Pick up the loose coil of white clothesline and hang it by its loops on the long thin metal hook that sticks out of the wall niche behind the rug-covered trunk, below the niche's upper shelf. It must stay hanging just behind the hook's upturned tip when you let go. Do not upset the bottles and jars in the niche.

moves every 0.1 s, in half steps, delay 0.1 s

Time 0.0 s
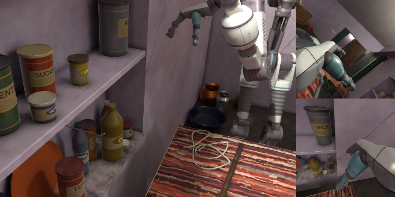C529 R542599566469591472431499573119t521486652i530630654m506630655e641641589 L650596493415504448449515585119t521513652i530370654m506370654e758653611

hold
Ri499500500m500498500
Ri497500500m500476498
Ri494500500m501446482
Ri493500499m502433454
Rm502451448
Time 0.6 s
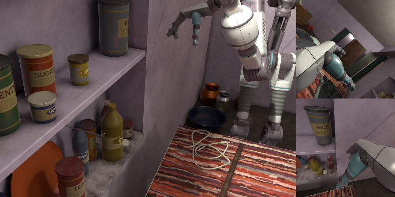C529 R542599566469591472431499573102t521486652i526629653m506589645e641641589 L650596493415504448449515585119t521513652i530370654m506370654e758653611

Rm502478462
hold
Rm501498492
Ri499499500m500500495
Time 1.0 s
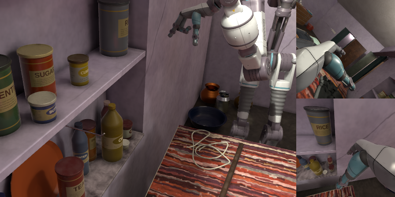C529 R542599566469591472431499573083t521486652i522625654m508554598e641641589 L650596493415504448449515585119t521513652i530370654m506370654e758653611

R502508498500498500500t500503501i499496500e494510519
R505522493502494502500t500507501i500493500e482528548
R509544489505490506500t500510501i500493499m500500499e476544587
R512564483505484508500t500511501i500493499e471554619
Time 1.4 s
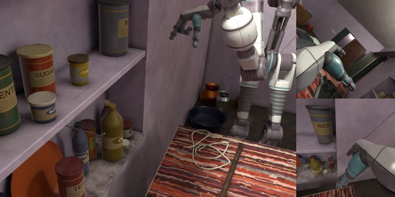C529 R543602565469591472429498571074t522491653i521617656m508554594e639644593 L650596493415504448449515585119t521514652i530370654m506370654e758653611

R516580476505480508500t500510500i500493499e461552646
R520592474507476507500t500510500i500492500e447544666
R522600474509474509500t500511500i500490496e443532666
R522604474509474509500t500510499i501489491e471518641
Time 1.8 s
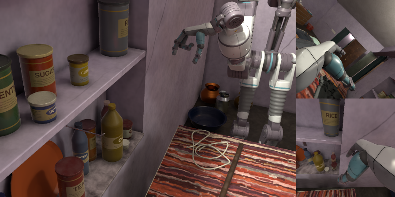C529 R547620560467590473420489559056t522504653i522608655m508554593e631655622 L650595493415504448449515585119t521513652i530370654m506370654e758653611

R523604472507474509500t500510493i502490485e491508617
R525598468505474510500t502510486i503491484e470500611
R523602470507474509500t502510483i502492490e465496602
R519602472507474507500t502506487i501496496e468492585
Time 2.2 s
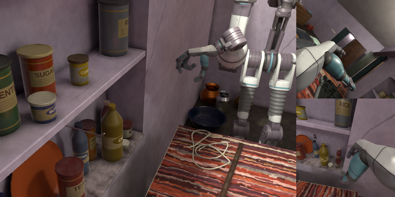C529 R552641554465590473412479543035t523519644i524593637m508554593e625657650 L650596493415504448449515585119t521514652i530370654m506370654e757653611

R521602470509476505500t500505492i500497499e446488569
R521598468512476503500t500505497e434486546
R519600468518480496500e426486521
R519602468523482490500e445492497
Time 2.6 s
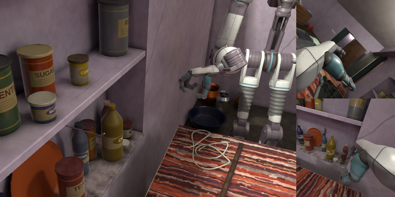C529 R556663548466591475407473526026t524526633i525589635m508554593e614655664 L650595493415504448449515585119t521514652i530370654m506370654e758653611

R517598466525484488500t500499501i500498499e472500477
R519598466525484486500t500501500i500499500e489504469
R519598466525484486500i500500501
R519594466525484486500
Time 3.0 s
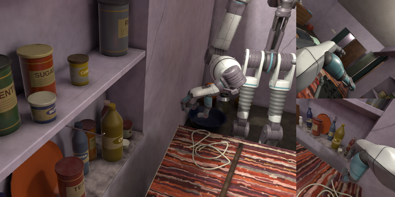C529 R561685542476597489403477510024t524527634i525588635m508554593e607654660 L650596493415504448449515585119t521514652i530370654m506370654e758653611

R519598466525484486500i500501500
R519598466525484488500
R519592468523486488500
R517582472519488488500
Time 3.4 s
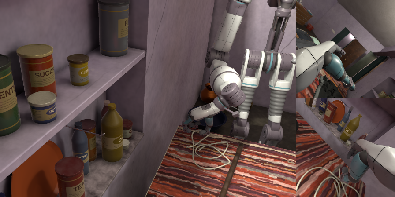C529 R565706536486599506401486495023t524528633i525589635m508554593e606655651 L650596493415504448449515585119t521514652i530370654m506370654e757653611

R514566479515490491500e494498462
R509548485512492495500
R503526490506496497500
R504512498502498498500
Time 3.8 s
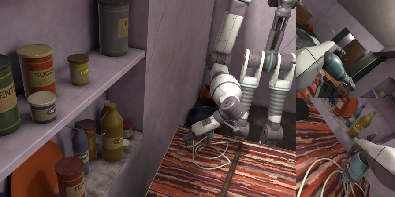C529 R568719532490598516401492488023t524528633i525589635m508554593e606655642 L650596493415504448449515585119t521514652i530370654m506370654e757653611

hold
hold
hold
R498504502496500498500
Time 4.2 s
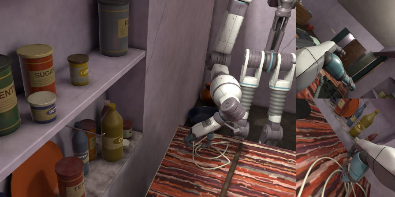C529 R568720532491598516401493487023t524528633i525589635m508554593e606655641 L650596493415504448449515585119t521514652i530370654m506370654e758653611

R498510504493498495500
R499514508489496493500
R499516510487496493500
R499520510487498493500
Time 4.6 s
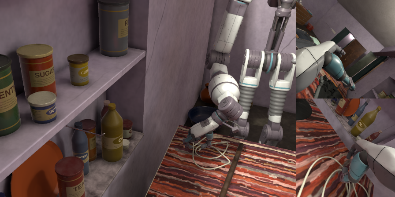C529 R568722533494599511401496486023t524528633i525589635m508554593e606655644 L650596493415504448449515585119t521514652i530370654m506370654e758653611

R499518508487498491500
R499520508487496493500
R499520506489496495500
R501522506494498497500
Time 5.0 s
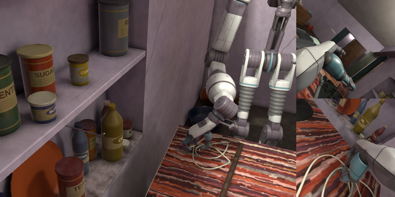C529 R568726534499600502401500484023t524528633i525589635m508554593e605655651 L650596493415504448449515585119t521514652i530370654m506370654e758653611

R500522502
R500516500
hold
hold
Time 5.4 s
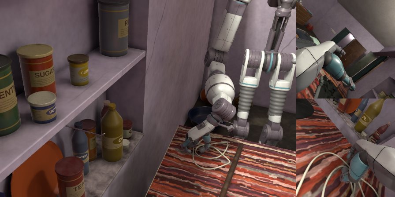C529 R568730535500600500401500484023t524528633i525589635m508554593e606655652 L650596493415504448449515585119t521514652i530370654m506370654e758653611

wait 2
R500504500
R500510500
R500512500
R500512500
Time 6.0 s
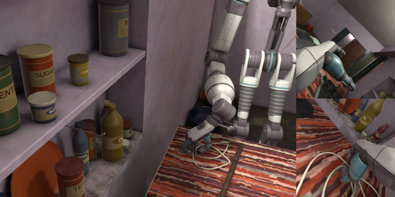C529 R568731535500600500401500484023t524528633i525589635m508554593e606655652 L650596493415504448449515585119t521514652i530370654m506370654e757653611

R500510500
R500510500
R500512500
R500512500
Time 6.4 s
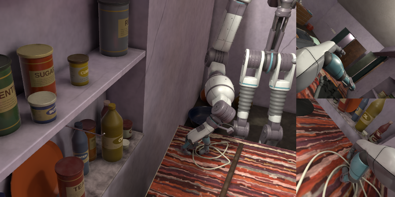C529 R568733535500600500401500484023t524528633i525589635m508554593e606655652 L650596493415504448449515585119t521514652i530370654m506370654e757653611

R500500500
hold
hold
hold
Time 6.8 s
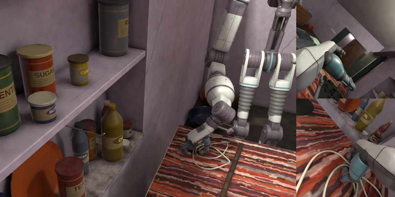C529 R568733535500600500401500484023t524528633i525589635m508554593e606655652 L650596493415504448449515585119t521514652i530370654m506370654e758653611

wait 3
Rt500504500i500496501
Rt500505500
Ri500495500
R502502500t500503500i501494500
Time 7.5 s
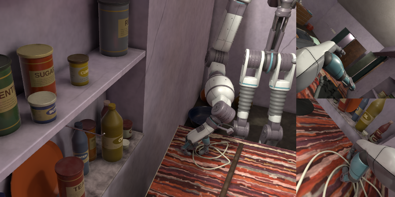C529 R568733535500600500401500484020t524530633i525587636m508554593e606655652 L650596493415504448449515585119t521514652i530370654m506370654e757653611

hold
Ri500498500
Rt500502500i500500499
hold
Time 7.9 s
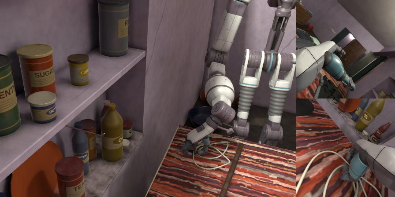C529 R568733534500600500401500484015t524533633i526584636m508554593e606655652 L650596493415504448449515585119t521514652i530370654m506370654e757653611

Rt500503500
Rt500503500
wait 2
Rt500502499
hold
Rt500502500
hold
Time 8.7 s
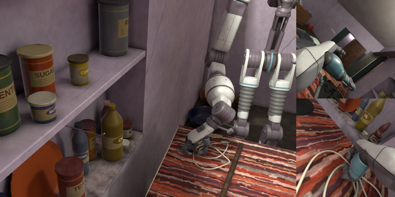C529 R568733535500600500401500484011t524538633i526584635m508554593e606655652 L650596493415504448449515585119t521514652i530370654m506370654e757653611

hold
Rt500501500
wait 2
Rt500502500
hold
Rt500497499
R500502500t500498499i500498500m500500499
Rt500501498i500496499m500500496
Rt501504498i501495498
Rm500500496
Ri500497499m500500496
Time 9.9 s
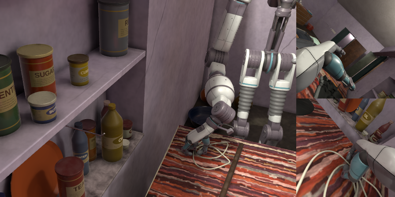C529 R568734535500600500401500484008t524539632i526581634m508554590e606655652 L650596493415504448449515585119t521514652i530370654m506370654e757653611

R500500500t499496502i499501502m500500504
Rt499499502i500498502
Rt499501502i500497502
Rt500504501i500496501
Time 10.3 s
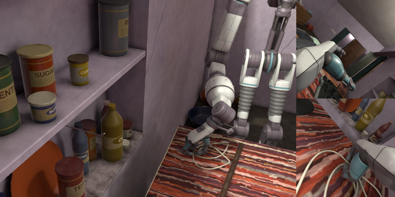C529 R568734535500600500401500484008t524539632i526579634m508554591e606655652 L650596493415504448449515585119t521514652i530370654m506370654e758653611

Rt500504500i500495500
Rt500504500i501495500
Ri500499500
Rt500503500i500501500
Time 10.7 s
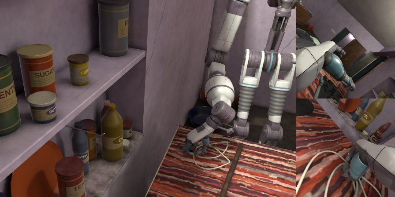C529 R568733534500600500401500484002t524543633i526575636m508554593e606655652 L650596493415504448449515585119t521514652i530370654m506370654e757653611

Rt500503500
Rt500504500
hold
R500502500t500504500
Rt500504500
Rt500504499
Rt500504499
Rt500504499
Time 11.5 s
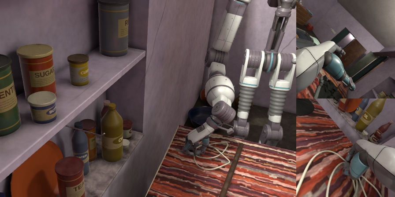C529 R568733534500600500401500484000t524549634i526577636m508554593e606655652 L650596493415504448449515585119t521514652i530370654m506370654e757653611

Rt500504500
hold
Rt501500499i500499500
Rt501502498i501496499m500500499
R498502500t501504497i501494498m500499496
Rt501506496i501493497
Rt501506497m500500496
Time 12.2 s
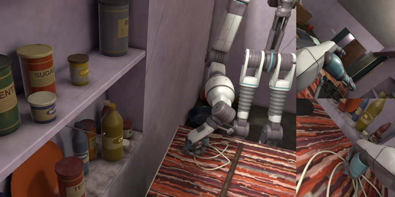C529 R568733535500600500401500484000t524550634i527576636m509554591e606655652 L650596493415504448449515585119t521514652i530370654m506370654e757653611

Rm500500496
Rm500500496
Rm500500496
Rm500500496
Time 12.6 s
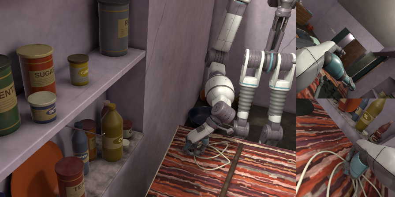C529 R568733534500600500401500484000t524550633i527576635m509554585e606655652 L650596493415504448449515585119t521514652i530370654m506370654e757653611

R500500500m500500496
R500492500m500500496
R502484502m500501497
R502474502498500502500
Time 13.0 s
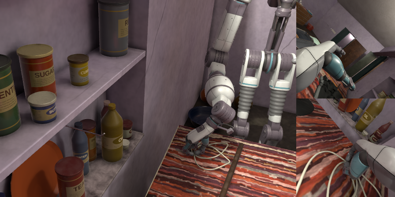C529 R568733535500600500401500484000t524550633i526576635m509554581e606655652 L650596493415504448449515585119t521514652i530370654m506370654e757653611

R502470500498500504500m500502499
R506460501497502510500
R510448503494502517500
R514440505492502521500
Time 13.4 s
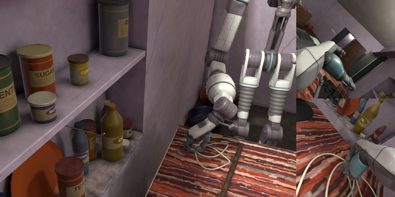C529 R568726535497600498401496484000t524550633i526576635m509556579e606655654 L650596493415504448449515585119t521514652i530370654m506370654e758653611

R514436505490504521500
R514436503490504523500e505500516
R512438503492504523500e473494513
R510448503494502519500e465492507
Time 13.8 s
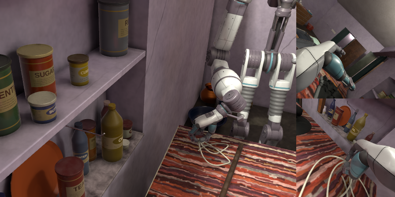C529 R571712535481598492403480487000t524551633i526576636m509556579e609655658 L650596493415504448449515585119t521514652i530370654m506370654e757653611

R506458501493502515500e480496504
R506478501
hold
R500496498500500502500
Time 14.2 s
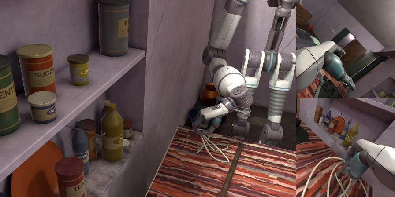C529 R572704536471595488405470489000t524551633i526576636m509556579e604654660 L650596493415504448449515585119t521514652i530370654m506370654e758653611

hold
hold
hold
hold
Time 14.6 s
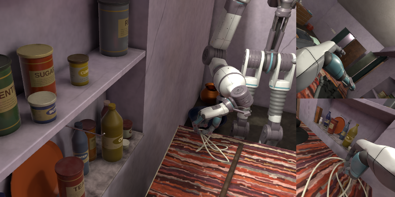C529 R572703535470595488406469489000t524551633i526576636m509556579e604654660 L650596493415504448449515585119t521514652i530370654m506370654e757653611

hold
hold
hold
hold
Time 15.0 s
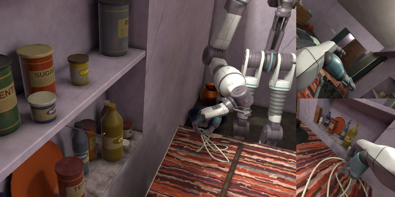C529 R572703535470595488406469489000t524551633i526576636m509556579e604654660 L650596493415504448449515585119t521514652i530370654m506370654e757653611

hold
hold
hold
R498486498
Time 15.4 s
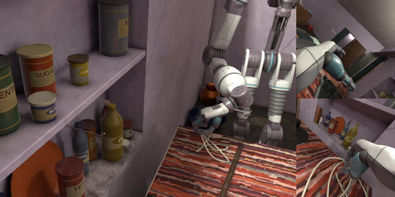C529 R572703535470595488406469489000t524551633i526576636m509556579e604654660 L650596493415504448449515585119t521514652i530370654m506370654e757653611

R495468494498502502500
R493446491498502504500
R491432491499502506500
R485422487499504506500
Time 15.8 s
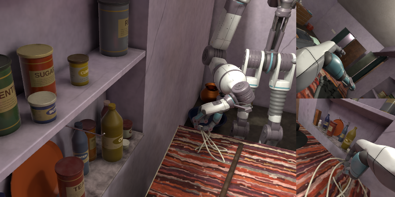C529 R571693534468594487406466491000t524551633i526576636m509556579e604654658 L650596493415504448449515585119t521514652i530370654m506370654e757653611

R483418486499504506500
R480418480497504506500e481498470
R476420476497504508500
R471424473499504508500
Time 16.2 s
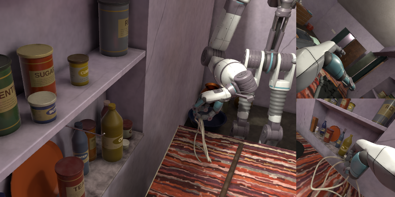C529 R567678530464592486407463494000t524551633i526576636m509556579e601654654 L650596493415504448449515585119t521514652i530370654m506370654e757653611

R467426467499504508500
R460426460497504508500
R454424454497504508500
R445428447497504508500e466486433
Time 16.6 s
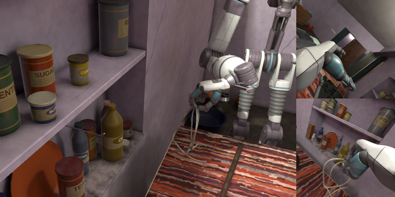C529 R559661523458590486410457497000t524551633i526576636m509556579e597653644 L650596493415504448449515585119t521514652i530370654m506370654e757653611

R440434443497504510500e463482431
R438442440497504510500e465480431
R438448438497504508500e467478431
R434454436495504509500
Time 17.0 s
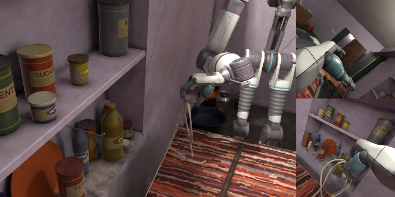C529 R546648510452586486413451501000t524551633i526576636m509556579e590650629 L650596493415504448449515585119t521514652i530370654m506370654e757653611

R432458434495504509500
R429470432495504509500
R427480428495504511500
R425494429497504510500e472468438
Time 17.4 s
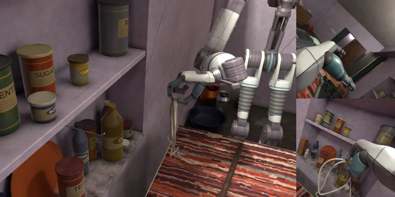C529 R531640496446583485416446505000t524552633i526576636m509556579e585644615 L650596493415504448449515584119t521514652i530370654m506370654e757653611

R425504427495504511500e474466438
R427518428495504511500e482466441
R429528430495502509500e488466441
R431538432495502509500e490464441
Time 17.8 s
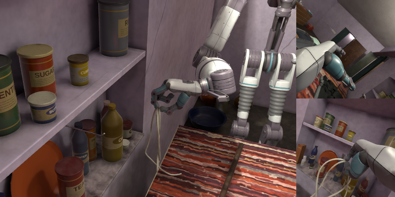C529 R512643479439578485421440510000t524552633i526576636m509556579e579635597 L650596493415504448449515584119t521514652i530370654m506370654e757653611

R434546436495502509500e492464438
R442548441497502508500e496464440
R451544450497502506500e499462442
R464534461496500504500
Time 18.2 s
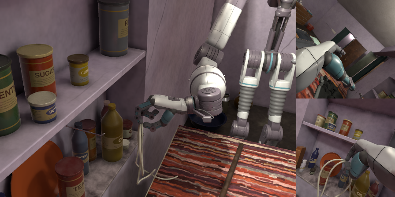C529 R501651467435574486424436513000t524552632i526575636m509556579e578629587 L650596493415504448449515585119t521514652i530370654m506370654e757653611

R475524474496500504500
R489516489
hold
hold
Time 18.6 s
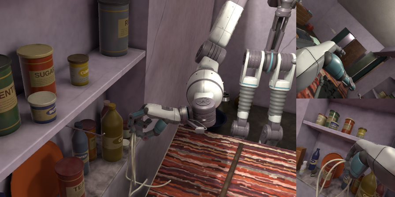C529 R496655463433572485426434514000t524552632i526575636m509556579e579623579 L650596493415504448449515585119t521514652i530370654m506370654e757653611

hold
hold
hold
hold
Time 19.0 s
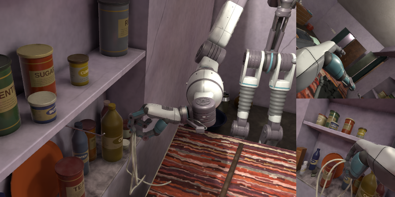C529 R496655463433572485426434514000t524552632i526575636m509556579e579623579 L650596493415504448449515585119t521514652i530370654m506370654e757653611

hold
hold
hold
hold
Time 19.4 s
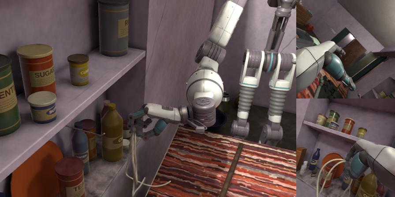C529 R496655463433572485426434514000t524552632i526575636m509556579e579623579 L650596493415504448449515585119t521514652i530370654m506370654e757653611

hold
hold
hold
hold
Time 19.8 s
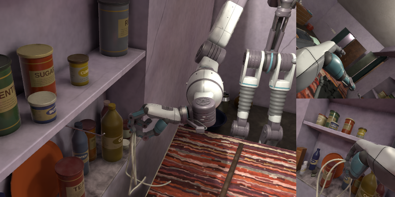C529 R496655463433572485426434514000t524552632i526575636m509556579e579623579 L650596493415504448449515585119t521514652i530370654m506370654e757653611

hold
hold
hold
hold
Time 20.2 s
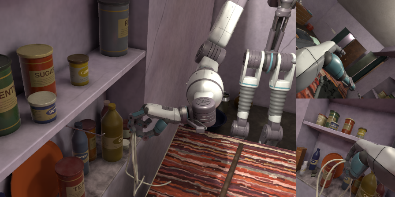C529 R496655463433572485426434514000t524552632i526575636m509556579e579623579 L650596493415504448449515585119t521514652i530370654m506370654e757653611

hold
hold
hold
R500500500
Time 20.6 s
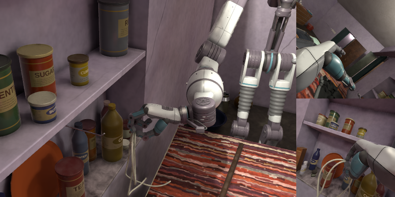C529 R496655463433572485426434514000t524552632i526575636m509556579e579623579 L650596493415504448449515585119t521514652i530370654m506370654e757653611

hold
hold
hold
hold
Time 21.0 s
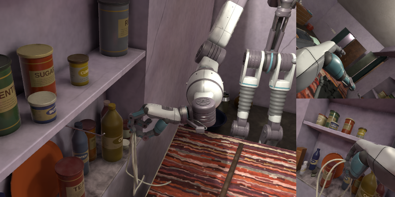C529 R496655463433572485426434514000t524552632i526575636m509556579e579623579 L650596493415504448449515585119t521514652i530370654m506370654e757653611

hold
hold
hold
hold
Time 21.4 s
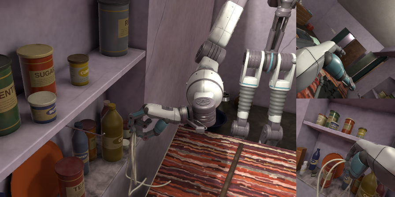C529 R496655463433572485426434514000t524552632i526575636m509556579e579623579 L650596493415504448449515585119t521514652i530370654m506370654e757653611

hold
hold
hold
hold
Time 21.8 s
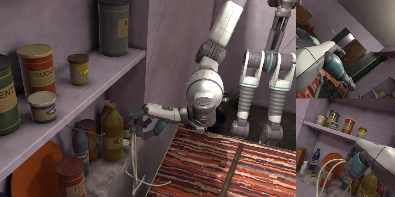C529 R496655463433572485426434514000t524552632i526575636m509556579e579623579 L650596493415504448449515585119t521514652i530370654m506370654e757653611

hold
hold
hold
hold
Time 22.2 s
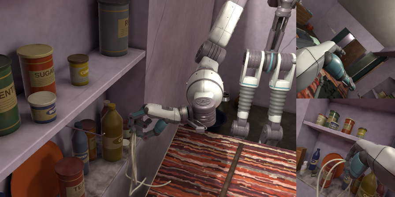C529 R496655463433572485426434514000t524552632i526575636m509556579e579623579 L650596493415504448449515585119t521514652i530370654m506370654e757653611

hold
hold
hold
hold
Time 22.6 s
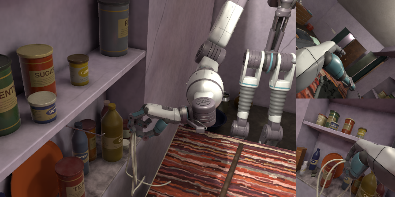C529 R496655463433572485426434514000t524552632i526575636m509556579e579623579 L650596493415504448449515585119t521514652i530370654m506370654e757653611

hold
hold
hold
hold
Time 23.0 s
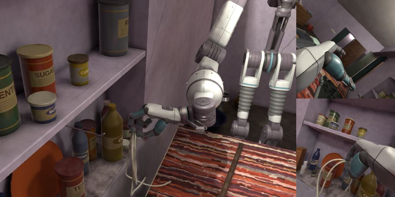C529 R496655463433572485426434514000t524552632i526575636m509556579e579623579 L650596493415504448449515585119t521514652i530370654m506370654e757653611

hold
hold
hold
hold
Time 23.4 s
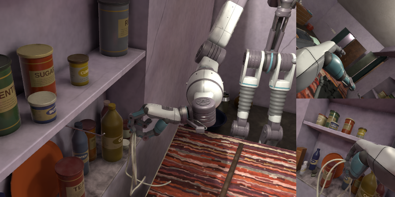C529 R496655463433572485426434514000t524552632i526575636m509556579e579623579 L650596493415504448449515585119t521514652i530370654m506370654e757653611

hold
hold
hold
hold
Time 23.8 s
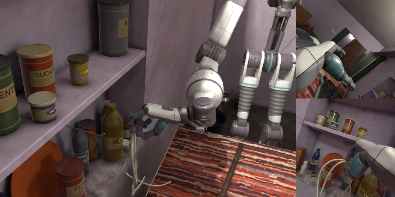C529 R496655463433572485426434514000t524552632i526575636m509556579e579623579 L650596493415504448449515585119t521514652i530370654m506370654e757653611

hold
hold
hold
hold
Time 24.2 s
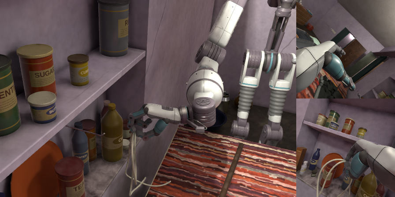C529 R496655463433572485426434514000t524552632i526575636m509556579e579623579 L650596493415504448449515585119t521514652i530370654m506370654e757653611

hold
hold
hold
hold
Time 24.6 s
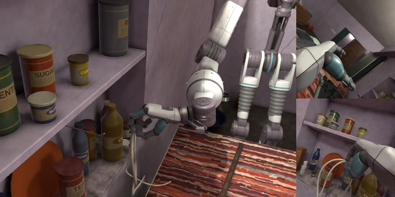C529 R496655463433572485426434514000t524552632i526575636m509556579e579623579 L650596493415504448449515585119t521514652i530370654m506370654e757653611

hold
hold
hold
hold
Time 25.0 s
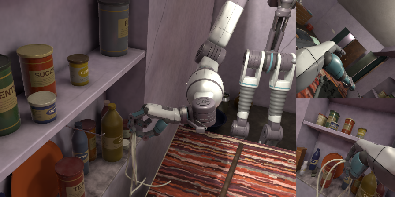C529 R496655463433572485426434514000t524552632i526575636m509556579e579623579 L650596493415504448449515585119t521514652i530370654m506370654e757653611

hold
hold
hold
hold
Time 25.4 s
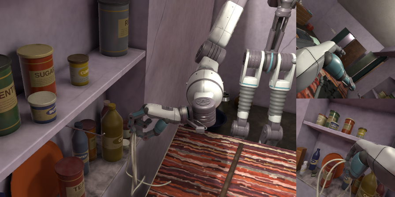C529 R496655463433572485426434514000t524552632i526575636m509556579e579623579 L650596493415504448449515585119t521514652i530370654m506370654e757653611

hold
hold
hold
hold
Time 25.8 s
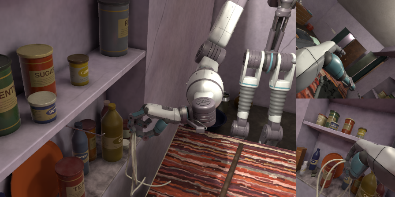C529 R496655463433572485426434514000t524552632i526575636m509556579e579623579 L650596493415504448449515585119t521514652i530370654m506370654e757653611

R484498505
R469498511
R450496519
R438494524
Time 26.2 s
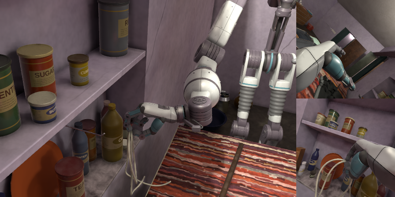C529 R492655464433573485426434514000t524552632i526575636m509556579e577623580 L650596493415504448449515585119t521514652i530370654m506370654e757653611

R430492527
R434494524
R438496524e465488515
R446498521
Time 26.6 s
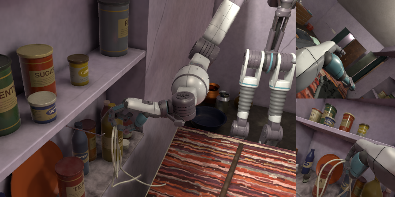C529 R476654470433573485426434514000t524552632i526575636m509556579e569621583 L650596493415504448449515585119t521514652i530370654m506370654e758653611

R448500521
R454502518500498498500
R458502520
R466504523500500500500
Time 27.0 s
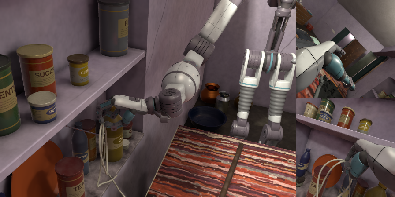C529 R467654474433573485425435514000t524552632i526575636m509556579e566619585 L650596493415504448449515585119t521514652i530370654m506370654e757653611

R486510527
R503514530
R509520527
R506524520
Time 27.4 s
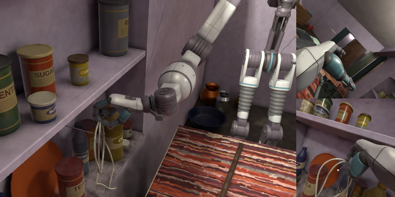C529 R465656479433573485425435514000t524552632i526575636m509556579e564621590 L650596493415504448449515585119t521514652i530370654m506370654e757653611

R505528510
R502528502
R500516498
hold
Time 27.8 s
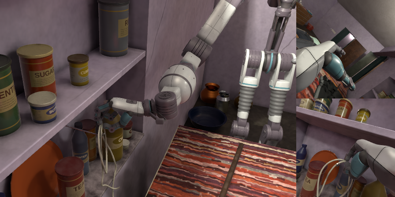C529 R465662481433573485426435514000t524552632i526575636m509556579e565623592 L650596493415504448449515585119t521514652i530370654m506370654e757653611

hold
hold
hold
hold
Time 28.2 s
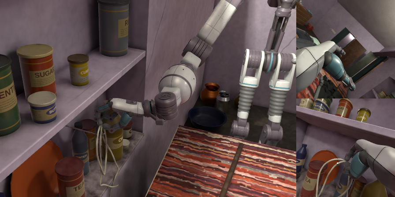C529 R465662481433573485426435514000t524552632i526575636m509556579e565623591 L650596493415504448449515585119t521514652i530370654m506370654e757653611

hold
hold
hold
hold
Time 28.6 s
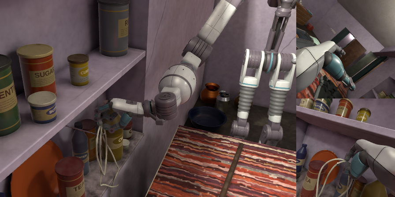C529 R465662481433573485426435514000t524552632i526575636m509556579e565623591 L650596493415504448449515585119t521514652i530370654m506370654e757653611

hold
hold
hold
hold
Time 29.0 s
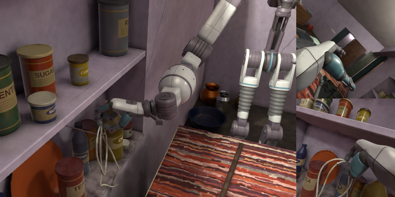C529 R465662481433573485426435514000t524552632i526575636m509556579e565623591 L650596493415504448449515585119t521514652i530370654m506370654e757653611

hold
hold
hold
Rt501503498i501495497
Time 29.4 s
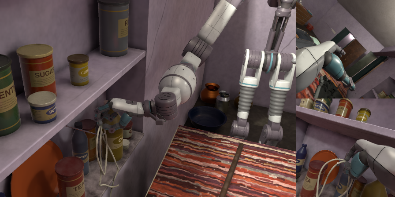C529 R465662481433573485426435514000t524552632i526575636m509556579e565623591 L650596493415504448449515585119t521514652i530370654m506370654e757653611

Rt500496500i500500499m500499504
Rt500485502i499507499m500498509
Rt500479503i499511500m500500510
Rt500482502m500500508
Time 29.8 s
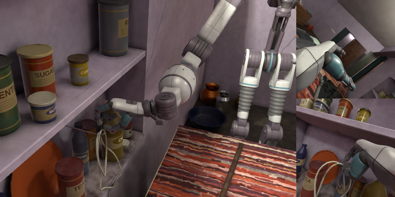C529 R465662481433573485426435514002t524544633i526579635m509554585e565623591 L650596493415504448449515585119t521514652i530370654m506370654e757653611

Rm500500506
Rt500497498
hold
R500498502t500500499
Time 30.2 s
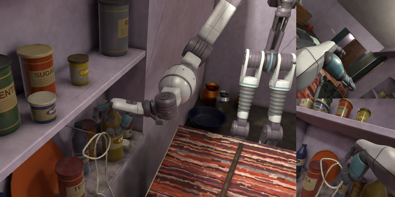C529 R465662481433573485426435514020t524530633i526586635m509554593e565623591 L650596493415504448449515585119t521514652i530370654m506370654e757653611

R502488504e491500511
R505476506
R511470505
R522472500500500498500
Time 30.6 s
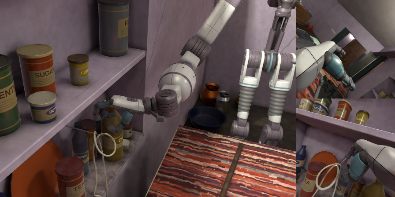C529 R466658482433573485426435514020t524530633i526586635m509554593e563624594 L650596493415504448449515585119t521514652i530370654m506370654e757653611

R539474490502502498500
R555476483502502496500
R566478480502502496500
R570480479502502496500e525510488
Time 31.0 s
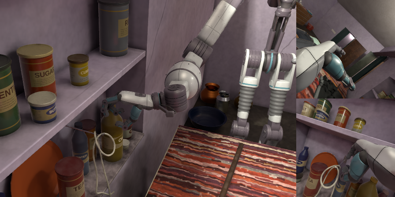C529 R475653480435574486424436514020t524530633i526586635m509554593e566626594 L650596493415504448449515585119t521514652i530370654m506370654e757653611

R572482479502502496500e527508483
R576482479501504494500e532508481
R588486478501504494500e538510478
R592488477503502494500
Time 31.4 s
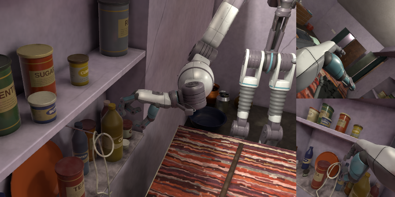C529 R491649476437577487422439515020t524530633i526586635m509554593e572628591 L650596493415504448449515585119t521514652i530370654m506370654e757653611

R586488480503502494500
R575490485501502494500
R555494489502502496500
R535498493502502498500
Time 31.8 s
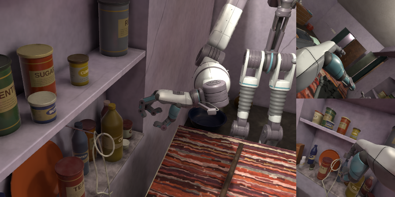C529 R509647472441580489420442515020t524530633i526586635m509554593e581630587 L650596493415504448449515585119t521514652i530370654m506370654e757653611

R516498497
hold
hold
hold
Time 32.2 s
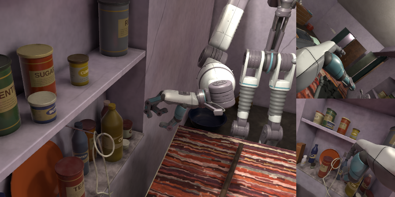C529 R512647471441580490420443515020t524530633i526586635m509554593e584631586 L650596493415504448449515585119t521514652i530370654m506370654e757653611

hold
hold
hold
hold
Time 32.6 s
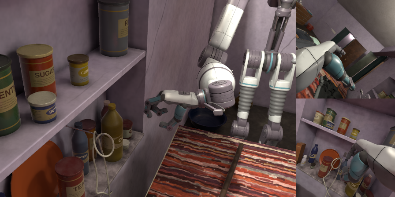C529 R512647471441580490420443515020t524530633i526586635m509554593e584631586 L650596493415504448449515585119t521514652i530370654m506370654e757653611

hold
hold
hold
hold
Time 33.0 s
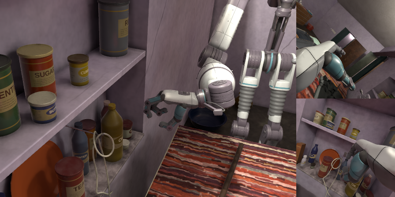C529 R512647471441580490420443515020t524530633i526586635m509554593e583631586 L650596493415504448449515585119t521514652i530370654m506370654e757653611

hold
hold
hold
hold
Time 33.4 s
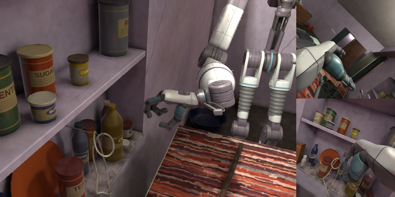C529 R512647471441580490420443516020t524530633i526586635m509554593e583631586 L650596493415504448449515585119t521514652i530370654m506370654e757653611

hold
hold
hold
hold
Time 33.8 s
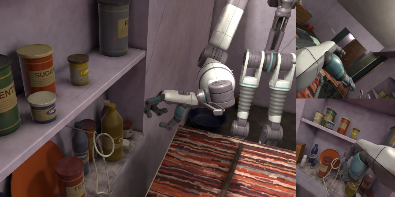C529 R512647471441580490420443515020t524530633i526586635m509554593e583631586 L650596493415504448449515585119t521514652i530370654m506370654e757653611

hold
hold
hold
hold
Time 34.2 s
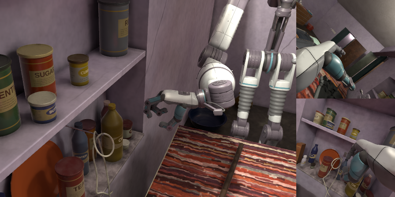C529 R512647471441580490420443515020t524530633i526586635m509554593e583631586 L650596493415504448449515585119t521514652i530370654m506370654e757653611

hold
hold
hold
hold
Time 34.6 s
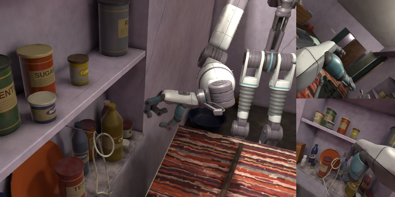C529 R512647471441580490420443515020t524530633i526586635m509554593e583631586 L650596493415504448449515585119t521514652i530370654m506370654e757653611

done
